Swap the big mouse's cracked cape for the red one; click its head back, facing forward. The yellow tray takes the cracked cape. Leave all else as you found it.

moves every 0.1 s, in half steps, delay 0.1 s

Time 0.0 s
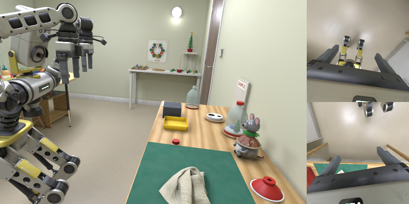C517 R425530410500600500488500599110e367501375 L415530481500600499512499401110e372491537

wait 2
R499498496502504500500
R499496492506508497500
R500492488507514495500
R499490484511520494500
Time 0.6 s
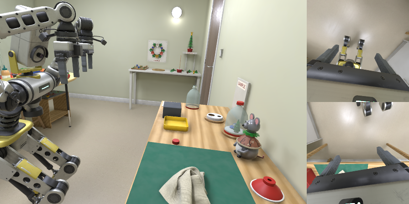C517 R425529408502600503494497600110e366501374 L415530481500600499512499401110e372491537

R498486478515526493500e475508482
R498486474519530491500e468510479
R497484470521536490500e465516476
R496482466525540492500e466524469
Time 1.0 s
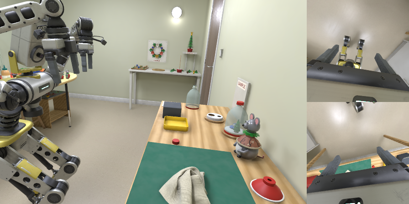C517 R425526403510598515516483597110e360504369 L415530481500600499512499401110e372491537

R496480464531542493500e464530468
R495482462535544492500e462534466
R497482460539548493500e463540464
R499482460546548496500e465546463
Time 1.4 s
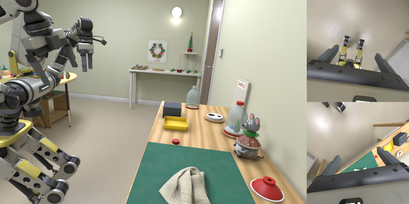C517 R424522395524591534545458579110e352512362 L415530481500600499512499401110e372490537

R499484462551548499500e469552465
R502484463553546503500e476556468
R504484465558542504500e482562469
R509486468562540507500e489566470
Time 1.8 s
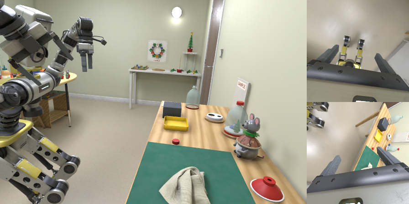C517 R424518387540572557566435537110e346524354 L415530481500600499512499401110e372491537

R512484474565536513500
R515484481568530517500
R520482488569524521500
R524480496567516525500e528562487
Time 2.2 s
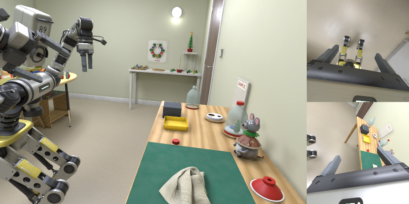C517 R427514382549543576577438486110e347539349 L415530481500600499512499401110e372490537

R525474502568510527500e537560490
R528470511566504529500e546554494
R532466521562498532500e550542497
R536466532557492535500e558536504
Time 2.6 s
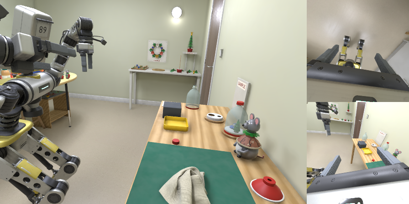C517 R434508384545512588586470460110e357550348 L415530481500600499512499401110e372491537

R542466543551486536500e567528511 Le500498500
R555476557543482535500e574520519
R571490581530482533500e583510524 Le500500502
R582516597515484528500e582502530 Le500502500
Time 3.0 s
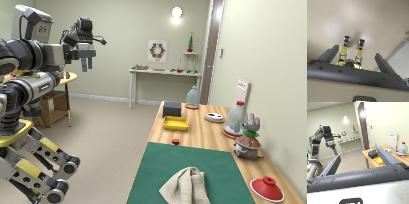C517 R445504397534494594594506467110e373555351 L415530481500600499512499401110e372490537

R581538606501486518500e577496533 Le500504500
R578556610490488512500e569492537 Le502502500
R571568614483490507500e561488538
R560574611478492502500e558488539
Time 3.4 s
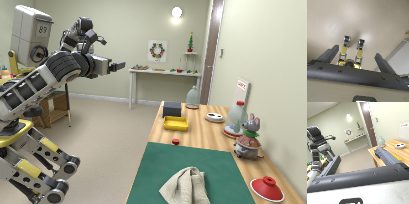C517 R462514421524502597596515475110e389553359 L415530481500600499512499401110e372491537

R549576605475492498500e552492540
R539576597475492496500e543488537
R532570588475492496500e541484538
R524562577477492494500e537484536
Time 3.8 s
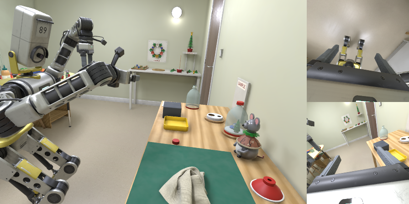C517 R471530442518519596597509480110e400550368 L415530481500600499512499401110e372491537

R518558566479494494500e530486531
R512550555481494495500e525488528
R508540545483494495500e521488525
R506532535487496496500e516490520
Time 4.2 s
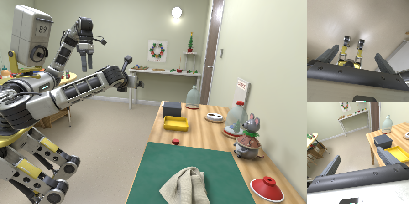C517 R474541455514533593599503484110e405548374 L414530481500600499512499401110e372490537

R504526526491498497500e508492513
R503516516493498497500
R499508508
hold
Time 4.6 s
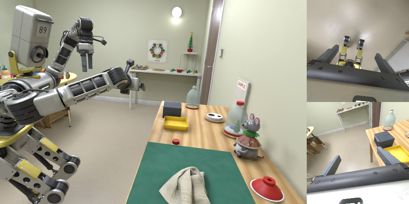C517 R475545459513537592599500486110e407546377 L415530481500600499512499401110e372491537

hold
hold
R500498500
R500492500e500492502 L500492500e498490500
R500476500e500476502 L500478500e498474500
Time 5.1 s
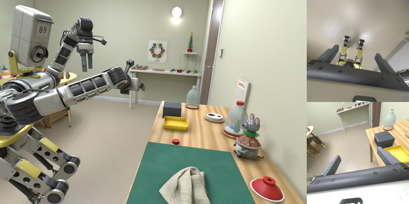C517 R475545459514537592599500485110e407546376 L415530481500600499512499401110e372490537

R500462500e500462502 L500462500e500462500
R500452500e500456502 L500452500e500458498
R500450500e500454502 L500450500e499458496
R500454500e500456502 L500454500e500460498
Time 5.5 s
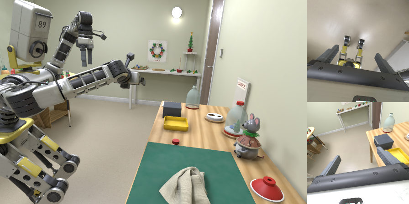C517 R475536459514537592599500485110e407537377 L415521481500600499512499401110e372482537

R500466500e500462500 L500466500e500460502
R500482500e500476498 L500482500e501470504
R500496500 L500496500
hold
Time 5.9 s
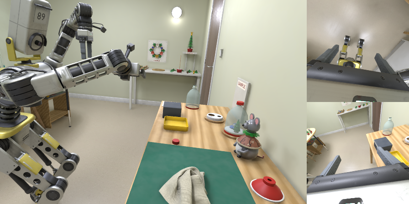C517 R475530459513537592599500485110e407531376 L414515481500600499512499401110e372475537

hold
hold
hold
B503500499
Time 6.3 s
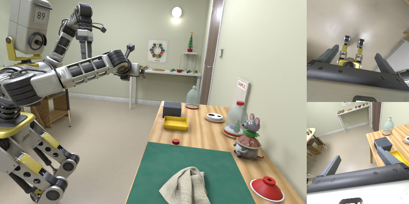C517 R475530459514537592599500485110e407532376 L414515481500600499512499401110e372476537

B510500496
B518500492
B526500488
B534499484
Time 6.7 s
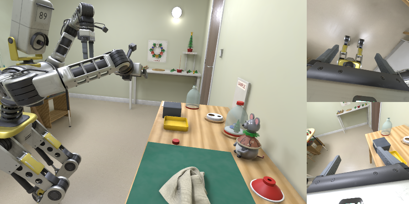C517 R480530458515537592599500484110e411531376 L420515480500600499510499401110e380476537

B541499481
B547499478
B553499476
B558499474
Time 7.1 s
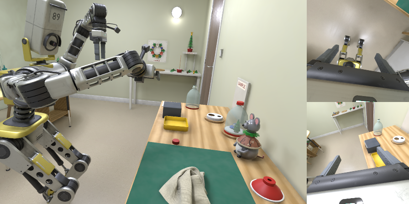C517 R497530450521537591598500478110e425531372 L438515476500600499504499400110e404476535

R502502498 B563499472
B566498470
B569498468
B570498467
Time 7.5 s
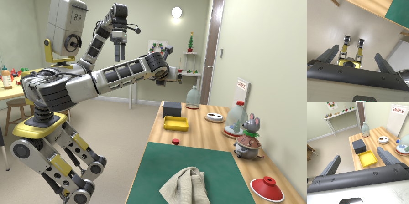C517 R522530437528537588595500469110e443532366 L466515469500600499495499400110e437476530

B571498467
B570497468
L500500498 B569498469
L500500498 B567498470
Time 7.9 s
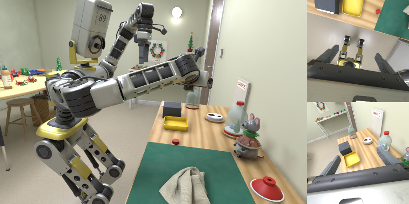C517 R548530420537537585592500460110e463532357 L495515457500600499485499401110e473476521

B564498470
B560498472
B556499475
B550499477
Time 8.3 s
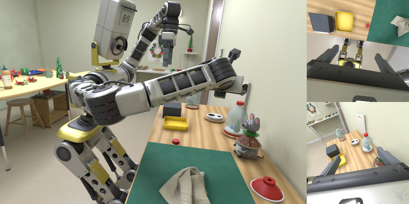C517 R570530403544537582588500452110e479532348 L520515444500600499477499403110e502476511

B544499480
B537499483
R498498502 B529500487
B521500490
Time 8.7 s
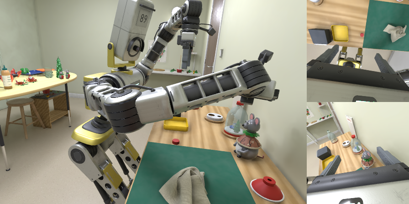C517 R583530391549537579585500447110e488532342 L537515435499600499471499404110e521476503

R498498502 B514500493
hold
hold
hold
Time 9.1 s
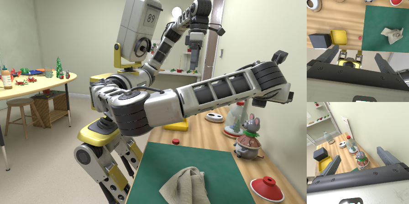C517 R587530388550537578584500446110e490532340 L541515432499600500470499405110e525476501

hold
hold
hold
hold
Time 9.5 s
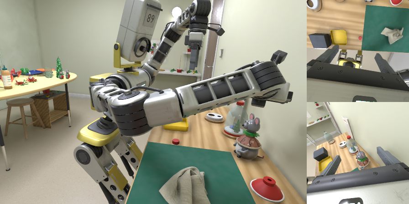C517 R586530388550537578584500446110e490532340 L540515432500600499470499405110e524476501

R500516498500500500488 L511510494499498496465
R500538498 L526520487498496490500
R500568498 L549538477497494484500
R502590502 L568552470496492478500
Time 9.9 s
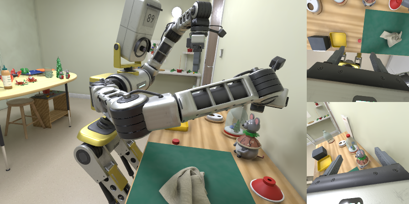C517 R586538388550537578584500446098e489535339 L546519430506600498472500404075e526477499

R508604509500498500500 L579558466495492472500e508510474
R511606516 L583560463495490470500e505510471
R514600524 L583560463493490471500e508514466
R517590526 L583560463493490473500e510518464
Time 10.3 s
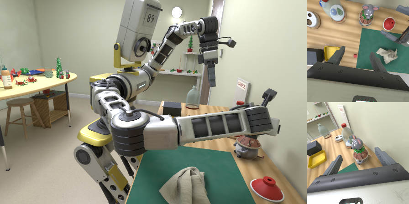C517 R589560391550537579585500447098e490545340 L563532422527596496479502402075e528480493

R514572522 L583560463495490472500e509520458
R511550514 L581558464495490470500e519528458
R506526509 L577554466493490471500e533540466
R503510504 L570550470494492475500e535546469
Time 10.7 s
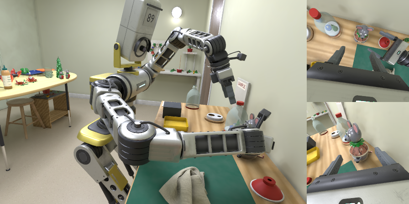C517 R591572394550537579585500447098e492550342 L581545414546589495487501401075e532486484

R500502500 L554538474497494480500e528540475
L537526481498494486500e521530482
L523514490496496490500e513516492
L510506496
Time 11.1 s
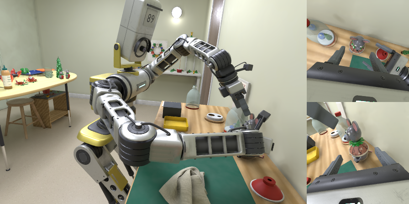C517 R591572394550537579585500447098e492550342 L590552410555583495492500400075e537493480

hold
hold
R506506511498498500500 L506510499e512512500
R515512526 L514522498e522524500
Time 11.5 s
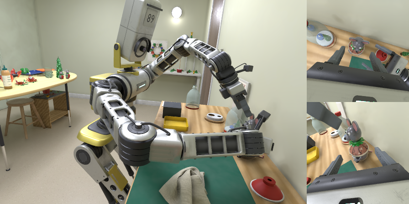C517 R591573395549537579585500447098e493551342 L590552410556583495491500400075e538494480

R525518540500498500500 L526538498
R529522548 L532548496
R529524552 L532550496e525538490
R528522546 L528544497e528540495
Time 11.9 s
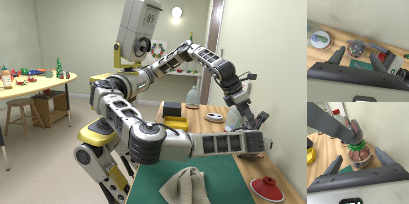C517 R597577405548537579585500448098e500553347 L597562409556583495492500400075e543501479

R520518535 L520532499e520530497
R514512522 L514520500
L506508499500500500500
R502500502 L502502500
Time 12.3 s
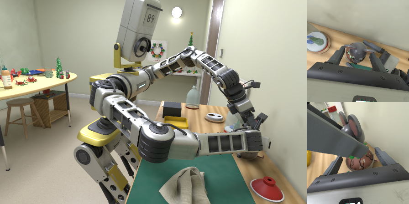C517 R601580410548537579585500448098e504554351 L600567409556583495492500400075e546506478

hold
R500500500500500500474 L500500500500500500465
hold
hold
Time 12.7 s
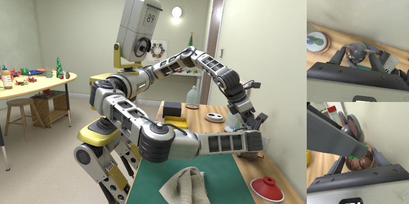C517 R601579410549537579585500448074e504554351 L600567409556583495492500400050e546506478

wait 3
R498510500 L500494500
R498516500 L500488500
R498524500 L500480500
R498528500 L500474500
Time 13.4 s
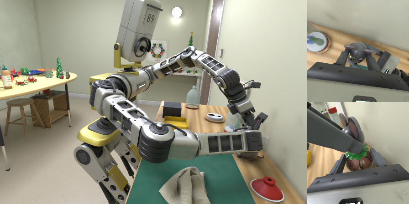C517 R601579410549536579585499448073e504555351 L600566409555583496492500400050e546506478

R498530500 L500474498
L500486500
L502496500
hold
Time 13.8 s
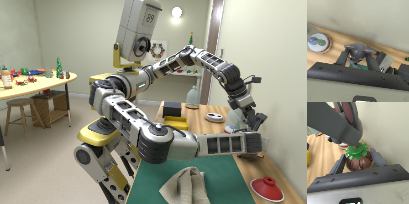C517 R601579410549535580585499448074e504556351 L599561409556583495492500400050e545504479

hold
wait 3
L504504499
hold
hold
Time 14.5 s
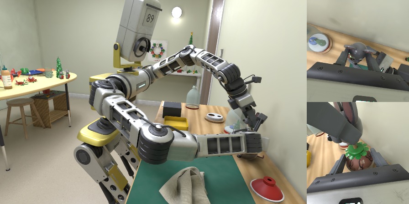C517 R601579410549535580585499448074e504556351 L600562409556583495492500400050e545504479

hold
R498516500 L503490504
R498504500495500505508 L502478514
R498500500493500507500 L501470542
R502488498495504505500 L498470569
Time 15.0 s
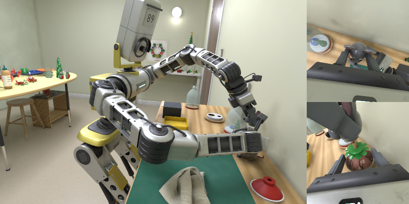C517 R601580410549537579585500448082e504554350 L600559411556583495492500400050e546501483

R499486496492510510500 L498466592
R499484492488514514500 L497468600
R499478492485518519500e499432492 L496466602
R499476494481522522500e506418501 L496466602
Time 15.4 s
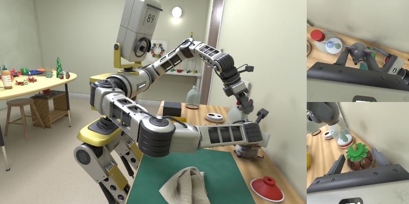C517 R600577409551547572581503441082e503544349 L600552431556583495491500400050e546492504

R502472498480526526500e510406512 L498466604
R502472502479528530500 L498468604
R504470501475530531500 L498468604e473490592
R504470501475532531500 L497466600e471498590
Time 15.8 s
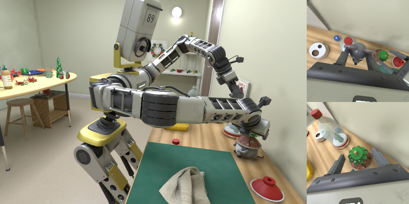C517 R601571409552567553567508426082e506524354 L599544454556583495491500400050e541489526

R502472500475532531500 L497470588e484516584
R502476502475532533465 L497476574e492524570
R502480502477532530500 L499484553
R501488504478528526500 L499488531
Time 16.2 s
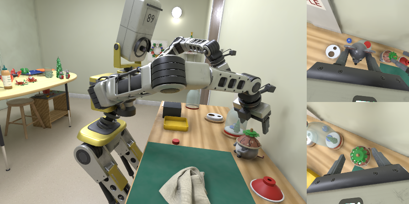C517 R601565409543586527545505411064e512509369 L598538472556583495491500400050e538493541

R500494502483522521500 L500496512
R500498502489516516500 L501500504
R500500502493508509500
R500500502496502503500
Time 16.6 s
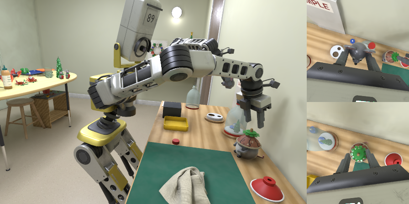C517 R601563409533594511531500405047e516507378 L598537475556583495492500400050e538493543

hold
hold
hold
L500498500
L498496500
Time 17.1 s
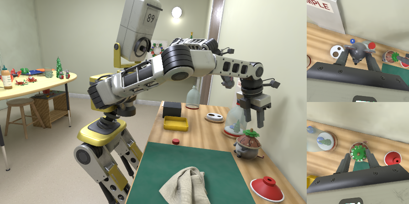C517 R602563410533594510531500405047e516507378 L598537475556583495492500400050e538493543

hold
hold
hold
R498510500500504500500
R498520500500508500500
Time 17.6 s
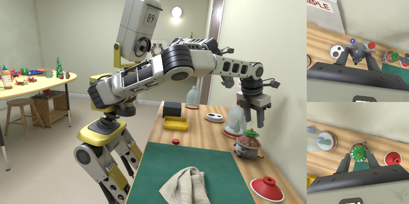C517 R602564410533594510530500405047e516507378 L598537475556583495492500400050e538493543

R498530500500508500500
R498536500500506502500
R498532498
R500522500500502500500
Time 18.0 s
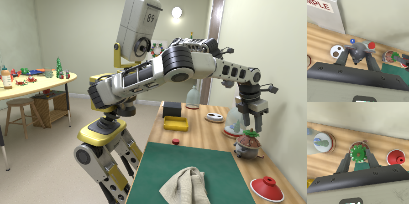C517 R601570410532594509525500403047e517509378 L598537475556583495492500400050e538493543

R500510500
hold
hold
R500500500500500500488
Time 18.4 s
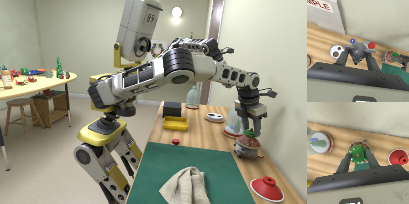C517 R601572410533594508525500403047e517509378 L598537475556583495492500400050e538493543

hold
hold
hold
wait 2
R500484500
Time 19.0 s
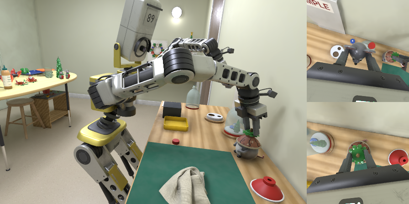C517 R601572410533594508525500403037e517509378 L598537475556583495492500400050e538493543

R500468500
R500450500
R496446499
R481462495
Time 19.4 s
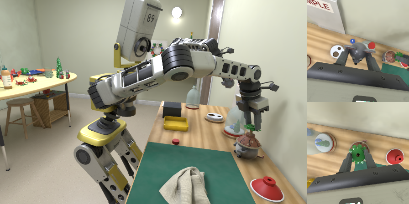C517 R601563409533594508525500403037e516506378 L598537475556583495492500400050e538493543

R462484490
R436504483
R417516478e440466446
R421542479e447478452
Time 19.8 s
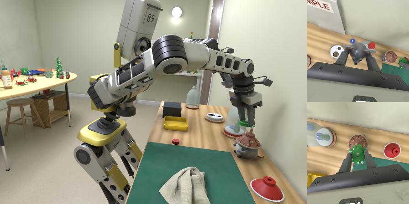C517 R588563406533594508525500403037e506500370 L598537475556583495492500400050e538493543

R438566484e468506455
R458588489e491530461
R470596493e507542468
R479588496e512546474
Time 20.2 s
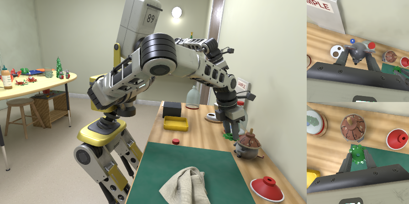C517 R578580404533594508525500403037e503504361 L598537475556583495492500400050e538493543

R485572496e510544478
R491556497e509542482
R496546499
R498536500
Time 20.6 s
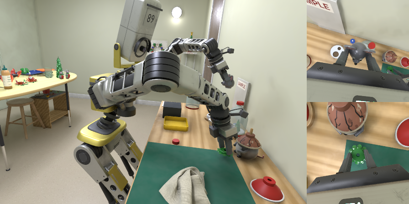C517 R575593403533594508525500403037e505513358 L598537475556583495492500400050e538493543

R498526500500500500510
R500514500
hold
hold
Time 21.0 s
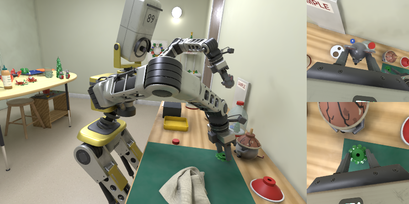C517 R575597403533594508524500403047e506514358 L598537475556583495492500400050e538493543

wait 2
R502482500500498500496
R504460501
R515432504
R530412507
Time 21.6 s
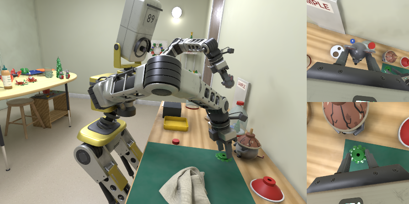C517 R576591403533594509525500403043e505512358 L598537475556583495492500400050e538493543

R547406512500498500500
R562412516500496500500
R574432519500494500500
R579452523500494500500
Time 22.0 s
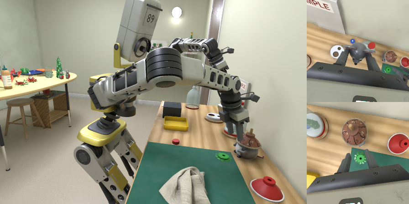C517 R587571406533594509527500404043e510509365 L598537475556583495492500400050e537493543

R568468519500496500500
R551476511
R529486505
R513496502
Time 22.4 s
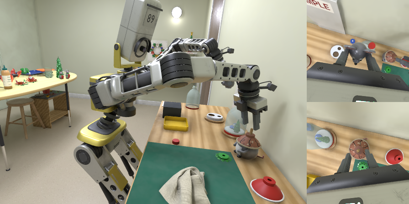C517 R600565409532594510530500405043e517512375 L598537475556583495492500400050e537493543

hold
hold
R500498500
R500498500
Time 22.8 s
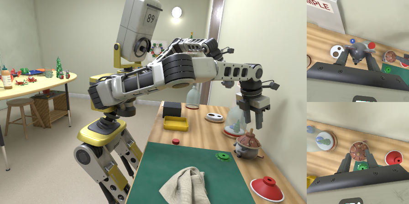C517 R601565410532594510530500405043e517512375 L598537475556583495492500400050e538493543

hold
R500500500500498500500
hold
hold
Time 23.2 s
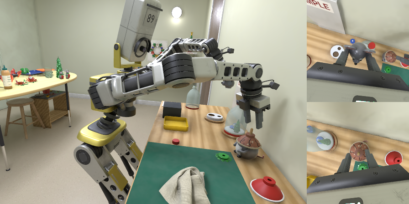C517 R601565410532594511531500405043e517512375 L598537475556583495492500400050e538493543

R500514500
R500528500
R500540500
R500546500
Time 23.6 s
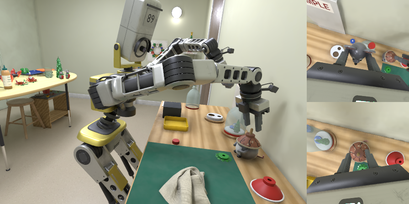C517 R601570410532594511530500405043e518514374 L598537475556583495492500400050e538493543

R500538500e504508499
R500526500
hold
R500504500
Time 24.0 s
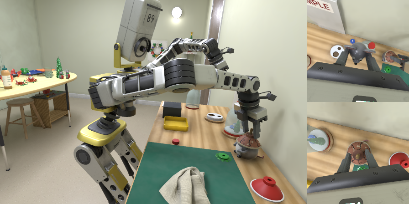C517 R601576410532594511530500405043e518516374 L598537475556583495492500400050e538493543

hold
R500500500500500498486
hold
hold
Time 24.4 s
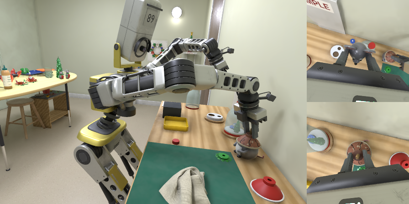C517 R601576410533594510531500405031e518515374 L598537475556583495492500400050e538493543

hold
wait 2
R500484500
R500466500
R500442500
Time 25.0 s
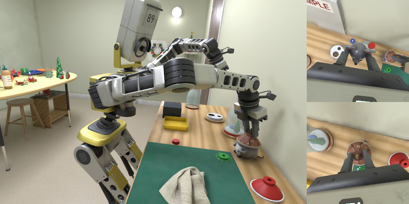C517 R601572410533594510530500405031e517514374 L598537475556583495492500400050e538493543

R500426502
R495428507
R484446515
R467472532
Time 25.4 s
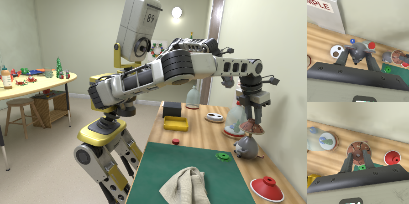C517 R600558411533594510531500405031e516508376 L598537475556583495492500400050e538493543

R450492551
R436506564500498502500
R427514572
R426520574500498500500e481468507
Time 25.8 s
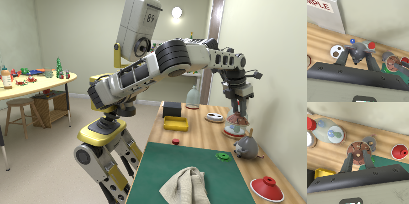C517 R587559424532594511531500405031e512502375 L598537475556583495492500400050e538493543

R427524572500498500500e484468515
R427528572
R429532571500498502500
R429532571500496500500
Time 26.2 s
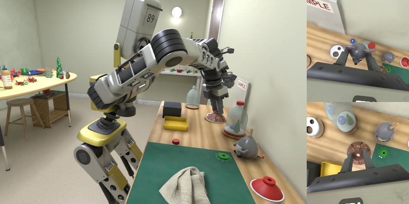C517 R571564440532594511532500405031e509496379 L598537475556583495492500400050e538493543

R427530572
R427530572
R429532571500498502500
R429532571
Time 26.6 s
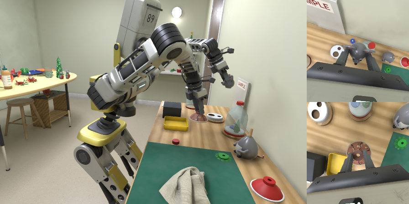C517 R555571455532594511534499406031e509492389 L598537475556583495492500400050e538493543

R429530571502498500500e499480565
R433528569502496500500e496482568
R440526561
R451522547
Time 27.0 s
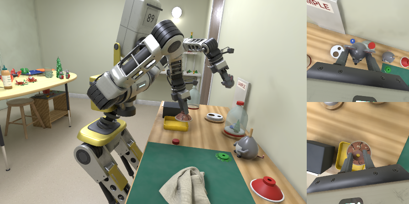C517 R541578470532594512536500407031e509489403 L598537475556583495492500400050e538493543

R465514534
R481508520
hold
hold
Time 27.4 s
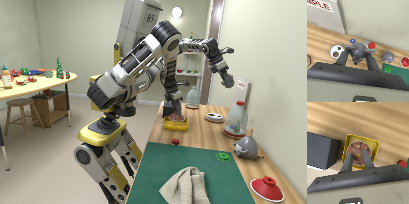C517 R536580475532594512536500407031e508488409 L598537475556583495492500400050e538493543

R500500500
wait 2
R498510498
R497522496
R497536496
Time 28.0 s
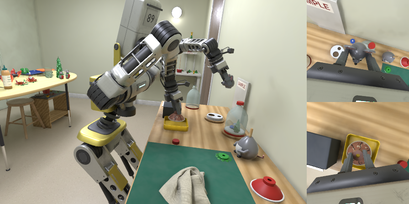C517 R536581475532594513536500407031e509489409 L598537475556583495492500400050e538493543

R497542496
R498534498
R500522500500500500512
R500510500
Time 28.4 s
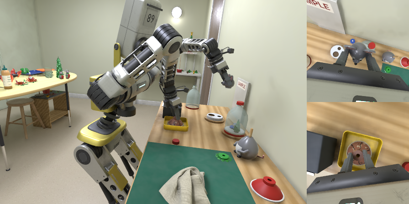C517 R535589474532594512536500407031e510491413 L598537475556583495492500400050e538493543

R500504500
hold
hold
hold
R502484498
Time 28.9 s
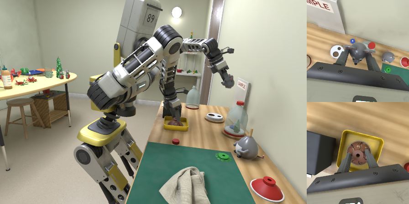C517 R535590474532594512536500407043e511491413 L598537475556583495492500400050e538493543

R503472493
R512474478
R523484457
R537492433
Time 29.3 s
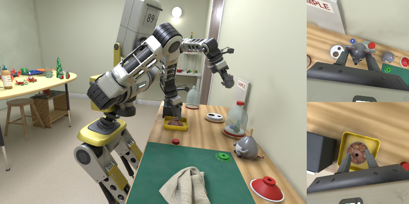C517 R537585471532594512536500407043e510489406 L598537475556583495492500400050e538493543

R546496415
R551498406
R550498404
R550498404e486514421
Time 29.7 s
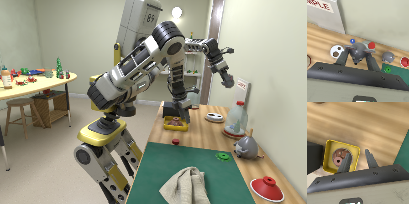C517 R547584452532594513536500407043e509492387 L598537475556583495492500400050e538493543

R550498404
R553496406
R553498406498500500500
R551498406
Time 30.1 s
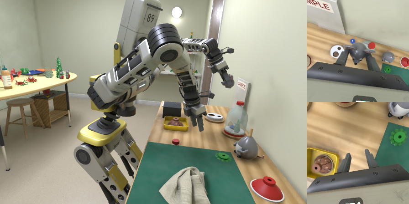C517 R558583432532594513536500407043e505497371 L598537475556583495492500400050e538493543

R551498406
R550496404
R550496404
R551498406
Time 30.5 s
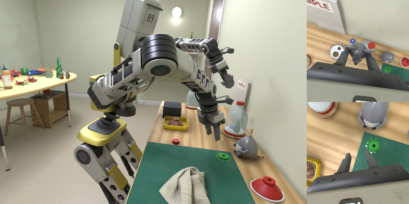C517 R569583411532594512536500407043e501505359 L598537475556583495492500400050e538493543

R553498406
R553496406
R551496406
R551496406e505526491
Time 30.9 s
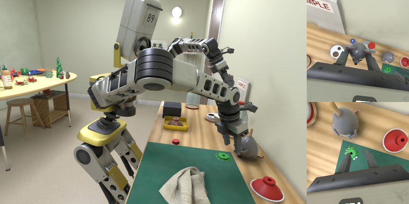C517 R580582390531594512536500407043e500513353 L598537475556583495492500400050e538493543

R551498406
R549498410
R545498419
R536498437
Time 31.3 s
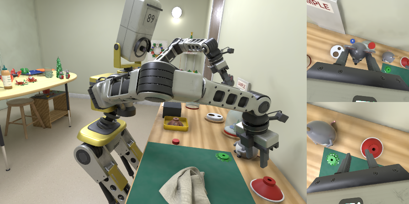C517 R591582370531594513536500407043e504519353 L598537475556583495492500400050e538493543

R525498455
R514498473
R506498489
hold
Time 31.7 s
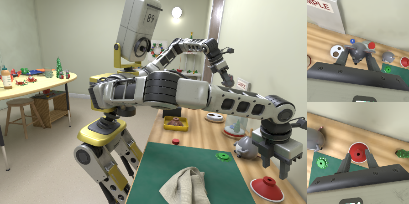C517 R595582362532594512536500407043e506522354 L598537475556583495492500400050e538493543

hold
hold
R498510500
R496522503
R496534503
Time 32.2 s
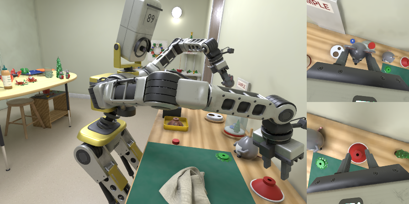C517 R595583362532594512536500407043e506523354 L598537475556583495492500400050e538493543

R496538501
R498532500
R500520500
R500510500
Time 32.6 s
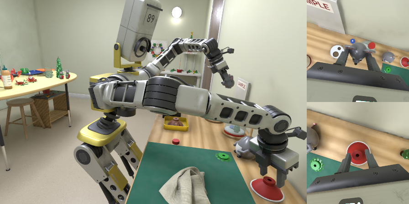C517 R595590362532594512536500407043e506525353 L598537475556583495492500400050e538493543

hold
hold
R500500500500500500486
hold
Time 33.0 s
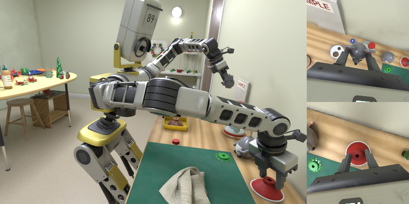C517 R595591362532594512536500407042e506526353 L598537475556583495492500400050e538493543

hold
hold
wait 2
R498486502
R497470509
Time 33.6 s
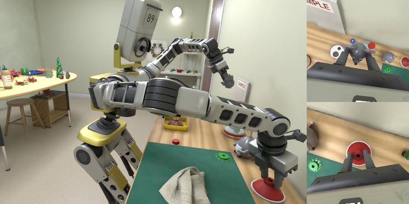C517 R595590362532594512536500407032e506525353 L598537475556583495492500400050e538493543

R493452530500502500500
R489444551
R485436566500504500500e490448512
R482434574500504500500e491444518
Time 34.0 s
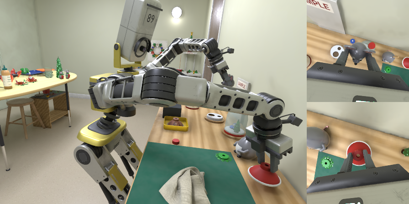C517 R592578372532594511534500406032e504517354 L598537475556583495492500400050e538493543

R483432576500504500500
R483434576
R484438572502504500500
R485444564
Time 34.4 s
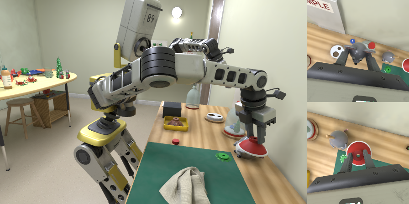C517 R589564388533594511532500405032e503506359 L598537475556583495492500400050e538493543

R488456549500502500500
R492470536
R495484519
R499492508
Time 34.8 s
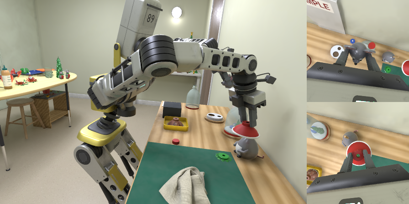C517 R587557396533594510531499405032e502502362 L598537475556583495492500400050e538493543

hold
hold
hold
R512500510
R526500524
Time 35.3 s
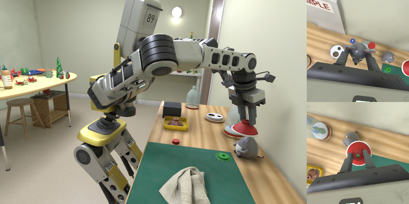C517 R587556397533594510531500405032e503502363 L598537475556583495492500400050e538493543

R544502543
R556504553
R553512550
R541524538
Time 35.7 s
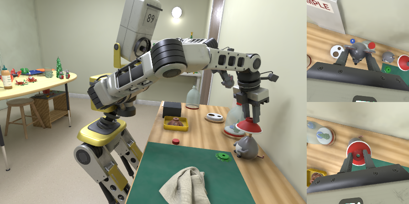C517 R597557406532594510531500405032e513506375 L598537475556583495492500400050e538493543

R522544521
R510560508
R502562502e508516497
R498556500
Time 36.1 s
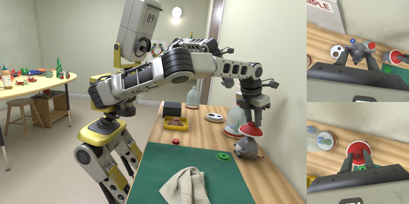C517 R601568410533594510531500405032e517510377 L598537475556583495492500400050e538493543

R498540500
R500530498500502500511
R500516500
hold
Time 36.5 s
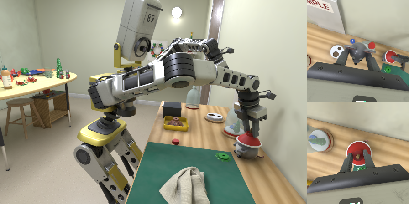C517 R601576410533594510530500405043e518512376 L598537475556583495492500400050e538493543

hold
hold
hold
R500482500
R500464500
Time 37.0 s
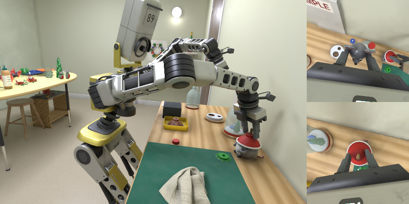C517 R601576410533594510530500405043e518512376 L598537475556583495492500400050e538493543

R498454498
R493458497500500502504
R481482493
R464516490500502500500
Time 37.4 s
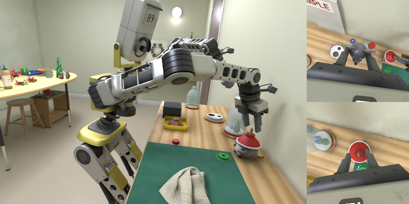C517 R600567410533594510530500405047e515508375 L598537475556583495492500400050e538493543

R444548483500504500500
R429564480500504500500
R423570479500504502500
R426564481500504502500
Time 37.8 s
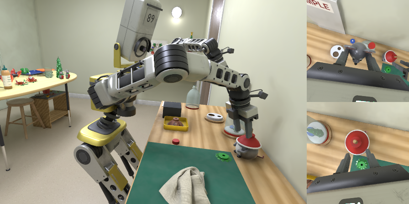C517 R587577406533594509528500404047e508506365 L598537475556583495492500400050e538493543

R441552486502504502500e473510462
R458538489e482520467
R477522494500502500500e492520477
R491508497e498514486
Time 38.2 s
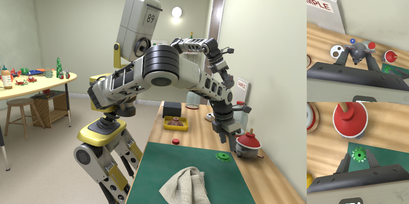C517 R576587403533594509525501403047e504509358 L598537475556583495492500400050e538493543

Re501508496 L500500500
hold
hold
hold
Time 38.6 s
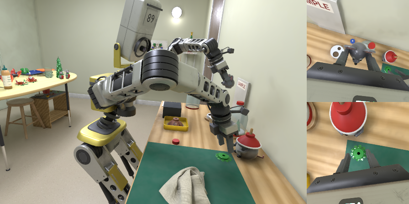C517 R576588403533594509525500403047e504510358 L598537475556583495492500400050e538493543

R500510500
R500520500500498500500
R500532500
R500536500
R500530500
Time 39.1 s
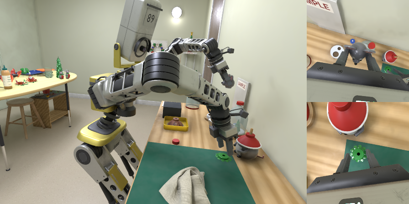C517 R576593403533594509526500403047e505513358 L598537474556583495492500400050e538493543

R500520500
hold
hold
hold
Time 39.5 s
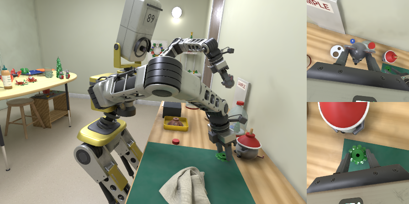C517 R576596403533594509525500403047e506514358 L598537474556583495492500400050e538493543

R500500500500498500487
hold
hold
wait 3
R500488502
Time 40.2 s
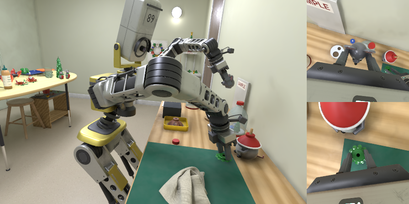C517 R576596403533594509526500404036e506514358 L598537474556583495492500400050e538493543

R504470501
R515444504
R526426508498498500500
R532414511498496500500
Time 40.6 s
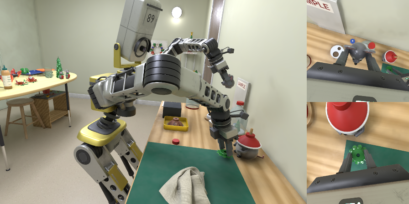C517 R578588403533594509526500404036e505511359 L598537474556583495492500400050e538493543

R534410510500496500500
R534414508502496500500
R530424509500496500500
R524442508
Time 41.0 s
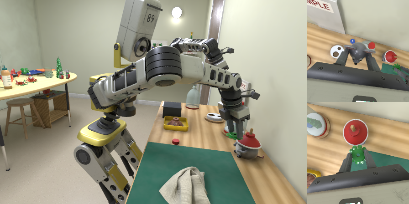C517 R585569406532594510530500404036e507507363 L598537474556583495492500400050e538493543

R515458505
R509478503
R504492501
hold
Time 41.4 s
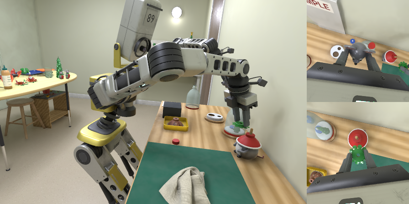C517 R588562407532594510530500405036e507506365 L598537474556583495492500400050e538493543

hold
hold
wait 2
R513500502
R525498506
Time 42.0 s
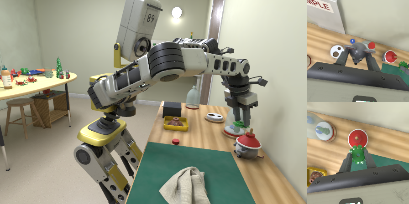C517 R589562407532594510530500405036e508506366 L598537474556583495492500400050e538493543

R542500511500498500500
R555500513
R549504512
R534508510
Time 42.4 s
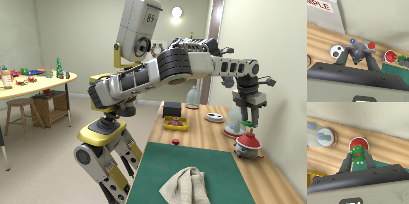C517 R599562409532594510531500405036e515510374 L598537475556583495492500400050e538493543

R519518505
R506528501e505506503
R500532498500500498500
R500530500
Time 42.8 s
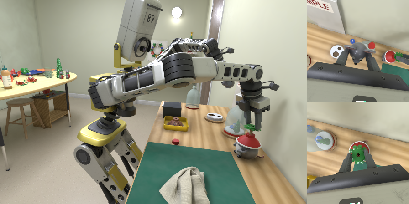C517 R601567410532594510531500405036e517512375 L598537474556583495492500400050e538493543

R500528500
R500522500
hold
hold
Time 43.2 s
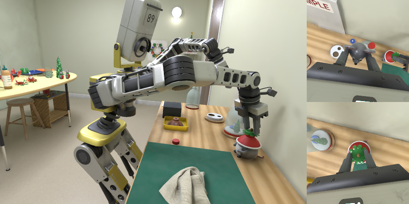C517 R601572410533594510531500405036e518514374 L598537474556583495492500400050e538493543

R500500500
hold
R500500500500500500511
hold
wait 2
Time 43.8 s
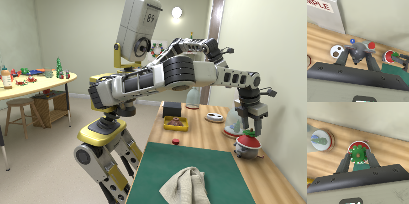C517 R601572410533594510531500405047e518514374 L598537475556583495492500400050e538493543

R500498500 L500500498
R500486500 L499506484
R500472498 L500512464
R497466492 L503522435
R493468481 L503532412
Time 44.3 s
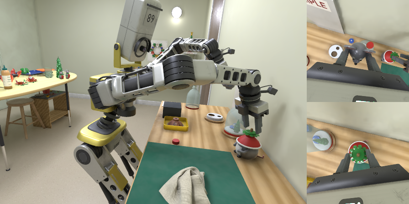C517 R601568409533594510531500405047e517512374 L598539469556583495492500400050e540492536

R485474458 L503536398e526492404
R473480436 L502536394e523498399
R467482416 L502536394e521508399
R464482409 L502536394e517516398
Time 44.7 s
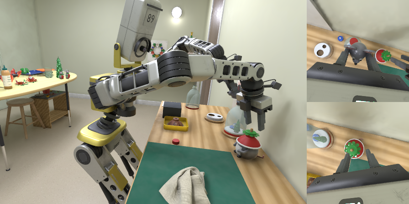C517 R597562399533594510531500405047e510510365 L599546447556583496492500400050e546492514

R463484407 L502536396e512522396
R464482411 L502536396
R468484422 L503534400
R475488437 L502530406
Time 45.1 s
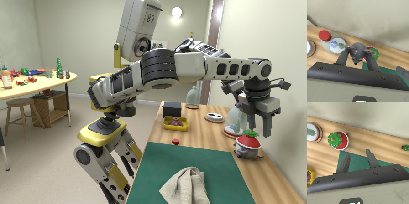C517 R589558379533594510531500405047e500510354 L599554424555583496492500400050e547498492

R482490456 L501522427
R489494473 L501516449
R496498489 L503508473
L502502487
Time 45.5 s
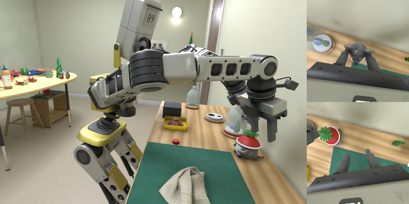C517 R585557371533594510531500405047e497510351 L599559410556583496492500400050e546504480

R500500500
hold
hold
L502512500
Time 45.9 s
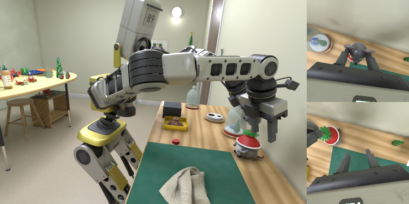C517 R585557371533594510531500405047e497510351 L599559409556583495492500400050e546505480

L502524498500498500500
L502530498
L502528500
L502526500500500502500
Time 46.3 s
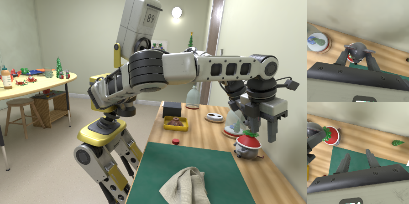C517 R585557371533594510531500405047e497510352 L600564409556583496493500400050e547507479

L500528498
L500528498501500504500
L500530498
L500526498501502506500
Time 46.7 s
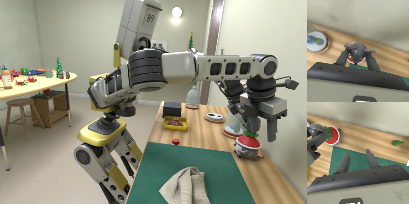C517 R585556371533594510531499405047e497510352 L600567409556583496493500400050e548508478

L500526498501502506500
hold
hold
L500506498501502504500
L498490498500502502500
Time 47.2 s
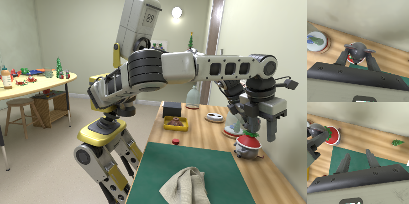C517 R585557371533594510531500405047e497510352 L600567409556583496493500400050e548508478

L498486498500500500500
hold
hold
hold
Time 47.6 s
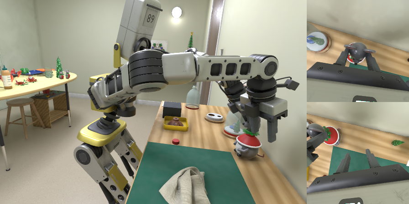C517 R585557371533594510531500405047e497510352 L600565409555583496493500400050e547508479

L500504500
L500510500500500500525
hold
hold
hold
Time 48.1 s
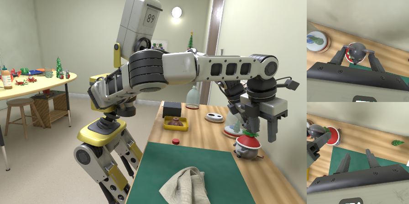C517 R585557371533594510531500405047e497510352 L600567409555583496493500400075e548508479

L498498500
L492490501
L484476503
L472460505
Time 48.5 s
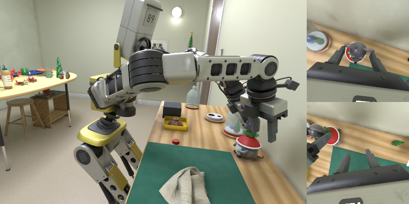C517 R585557371533594510531500405047e497510352 L598564409555583496493500400075e547506479

L461448511e481456518
L452444525
L446446538
L445452546500500500500
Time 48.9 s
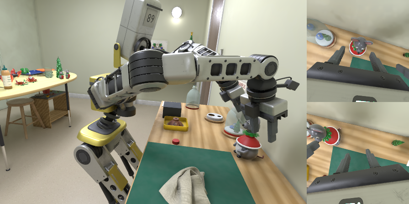C517 R585557371533594510531500405047e497510352 L588552414556583496493500400075e543496486

L447460546
L458468538
L472478527
L486488515
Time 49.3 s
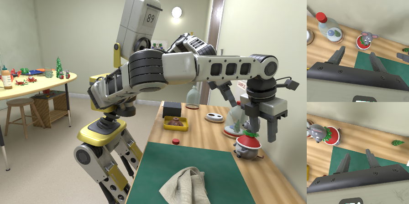C517 R585557371533594510531500405047e497510352 L579545422556583495492500400075e540489495

L495496505
L498500500
hold
hold
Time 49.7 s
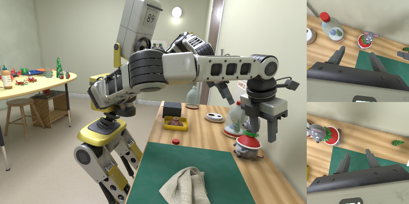C517 R585557371533594510531500405047e497510352 L578545423556583496493500400075e540488496

hold
hold
hold
hold
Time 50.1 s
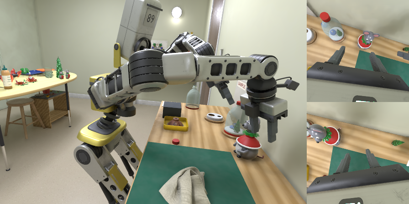C517 R585557371533594510531500405047e497510352 L578545423556583496493500400075e540488496

hold
hold
hold
hold
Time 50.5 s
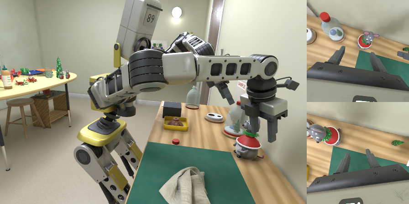C517 R585557371533594510531500405047e497510352 L578545423556583496493500400075e540488496

done
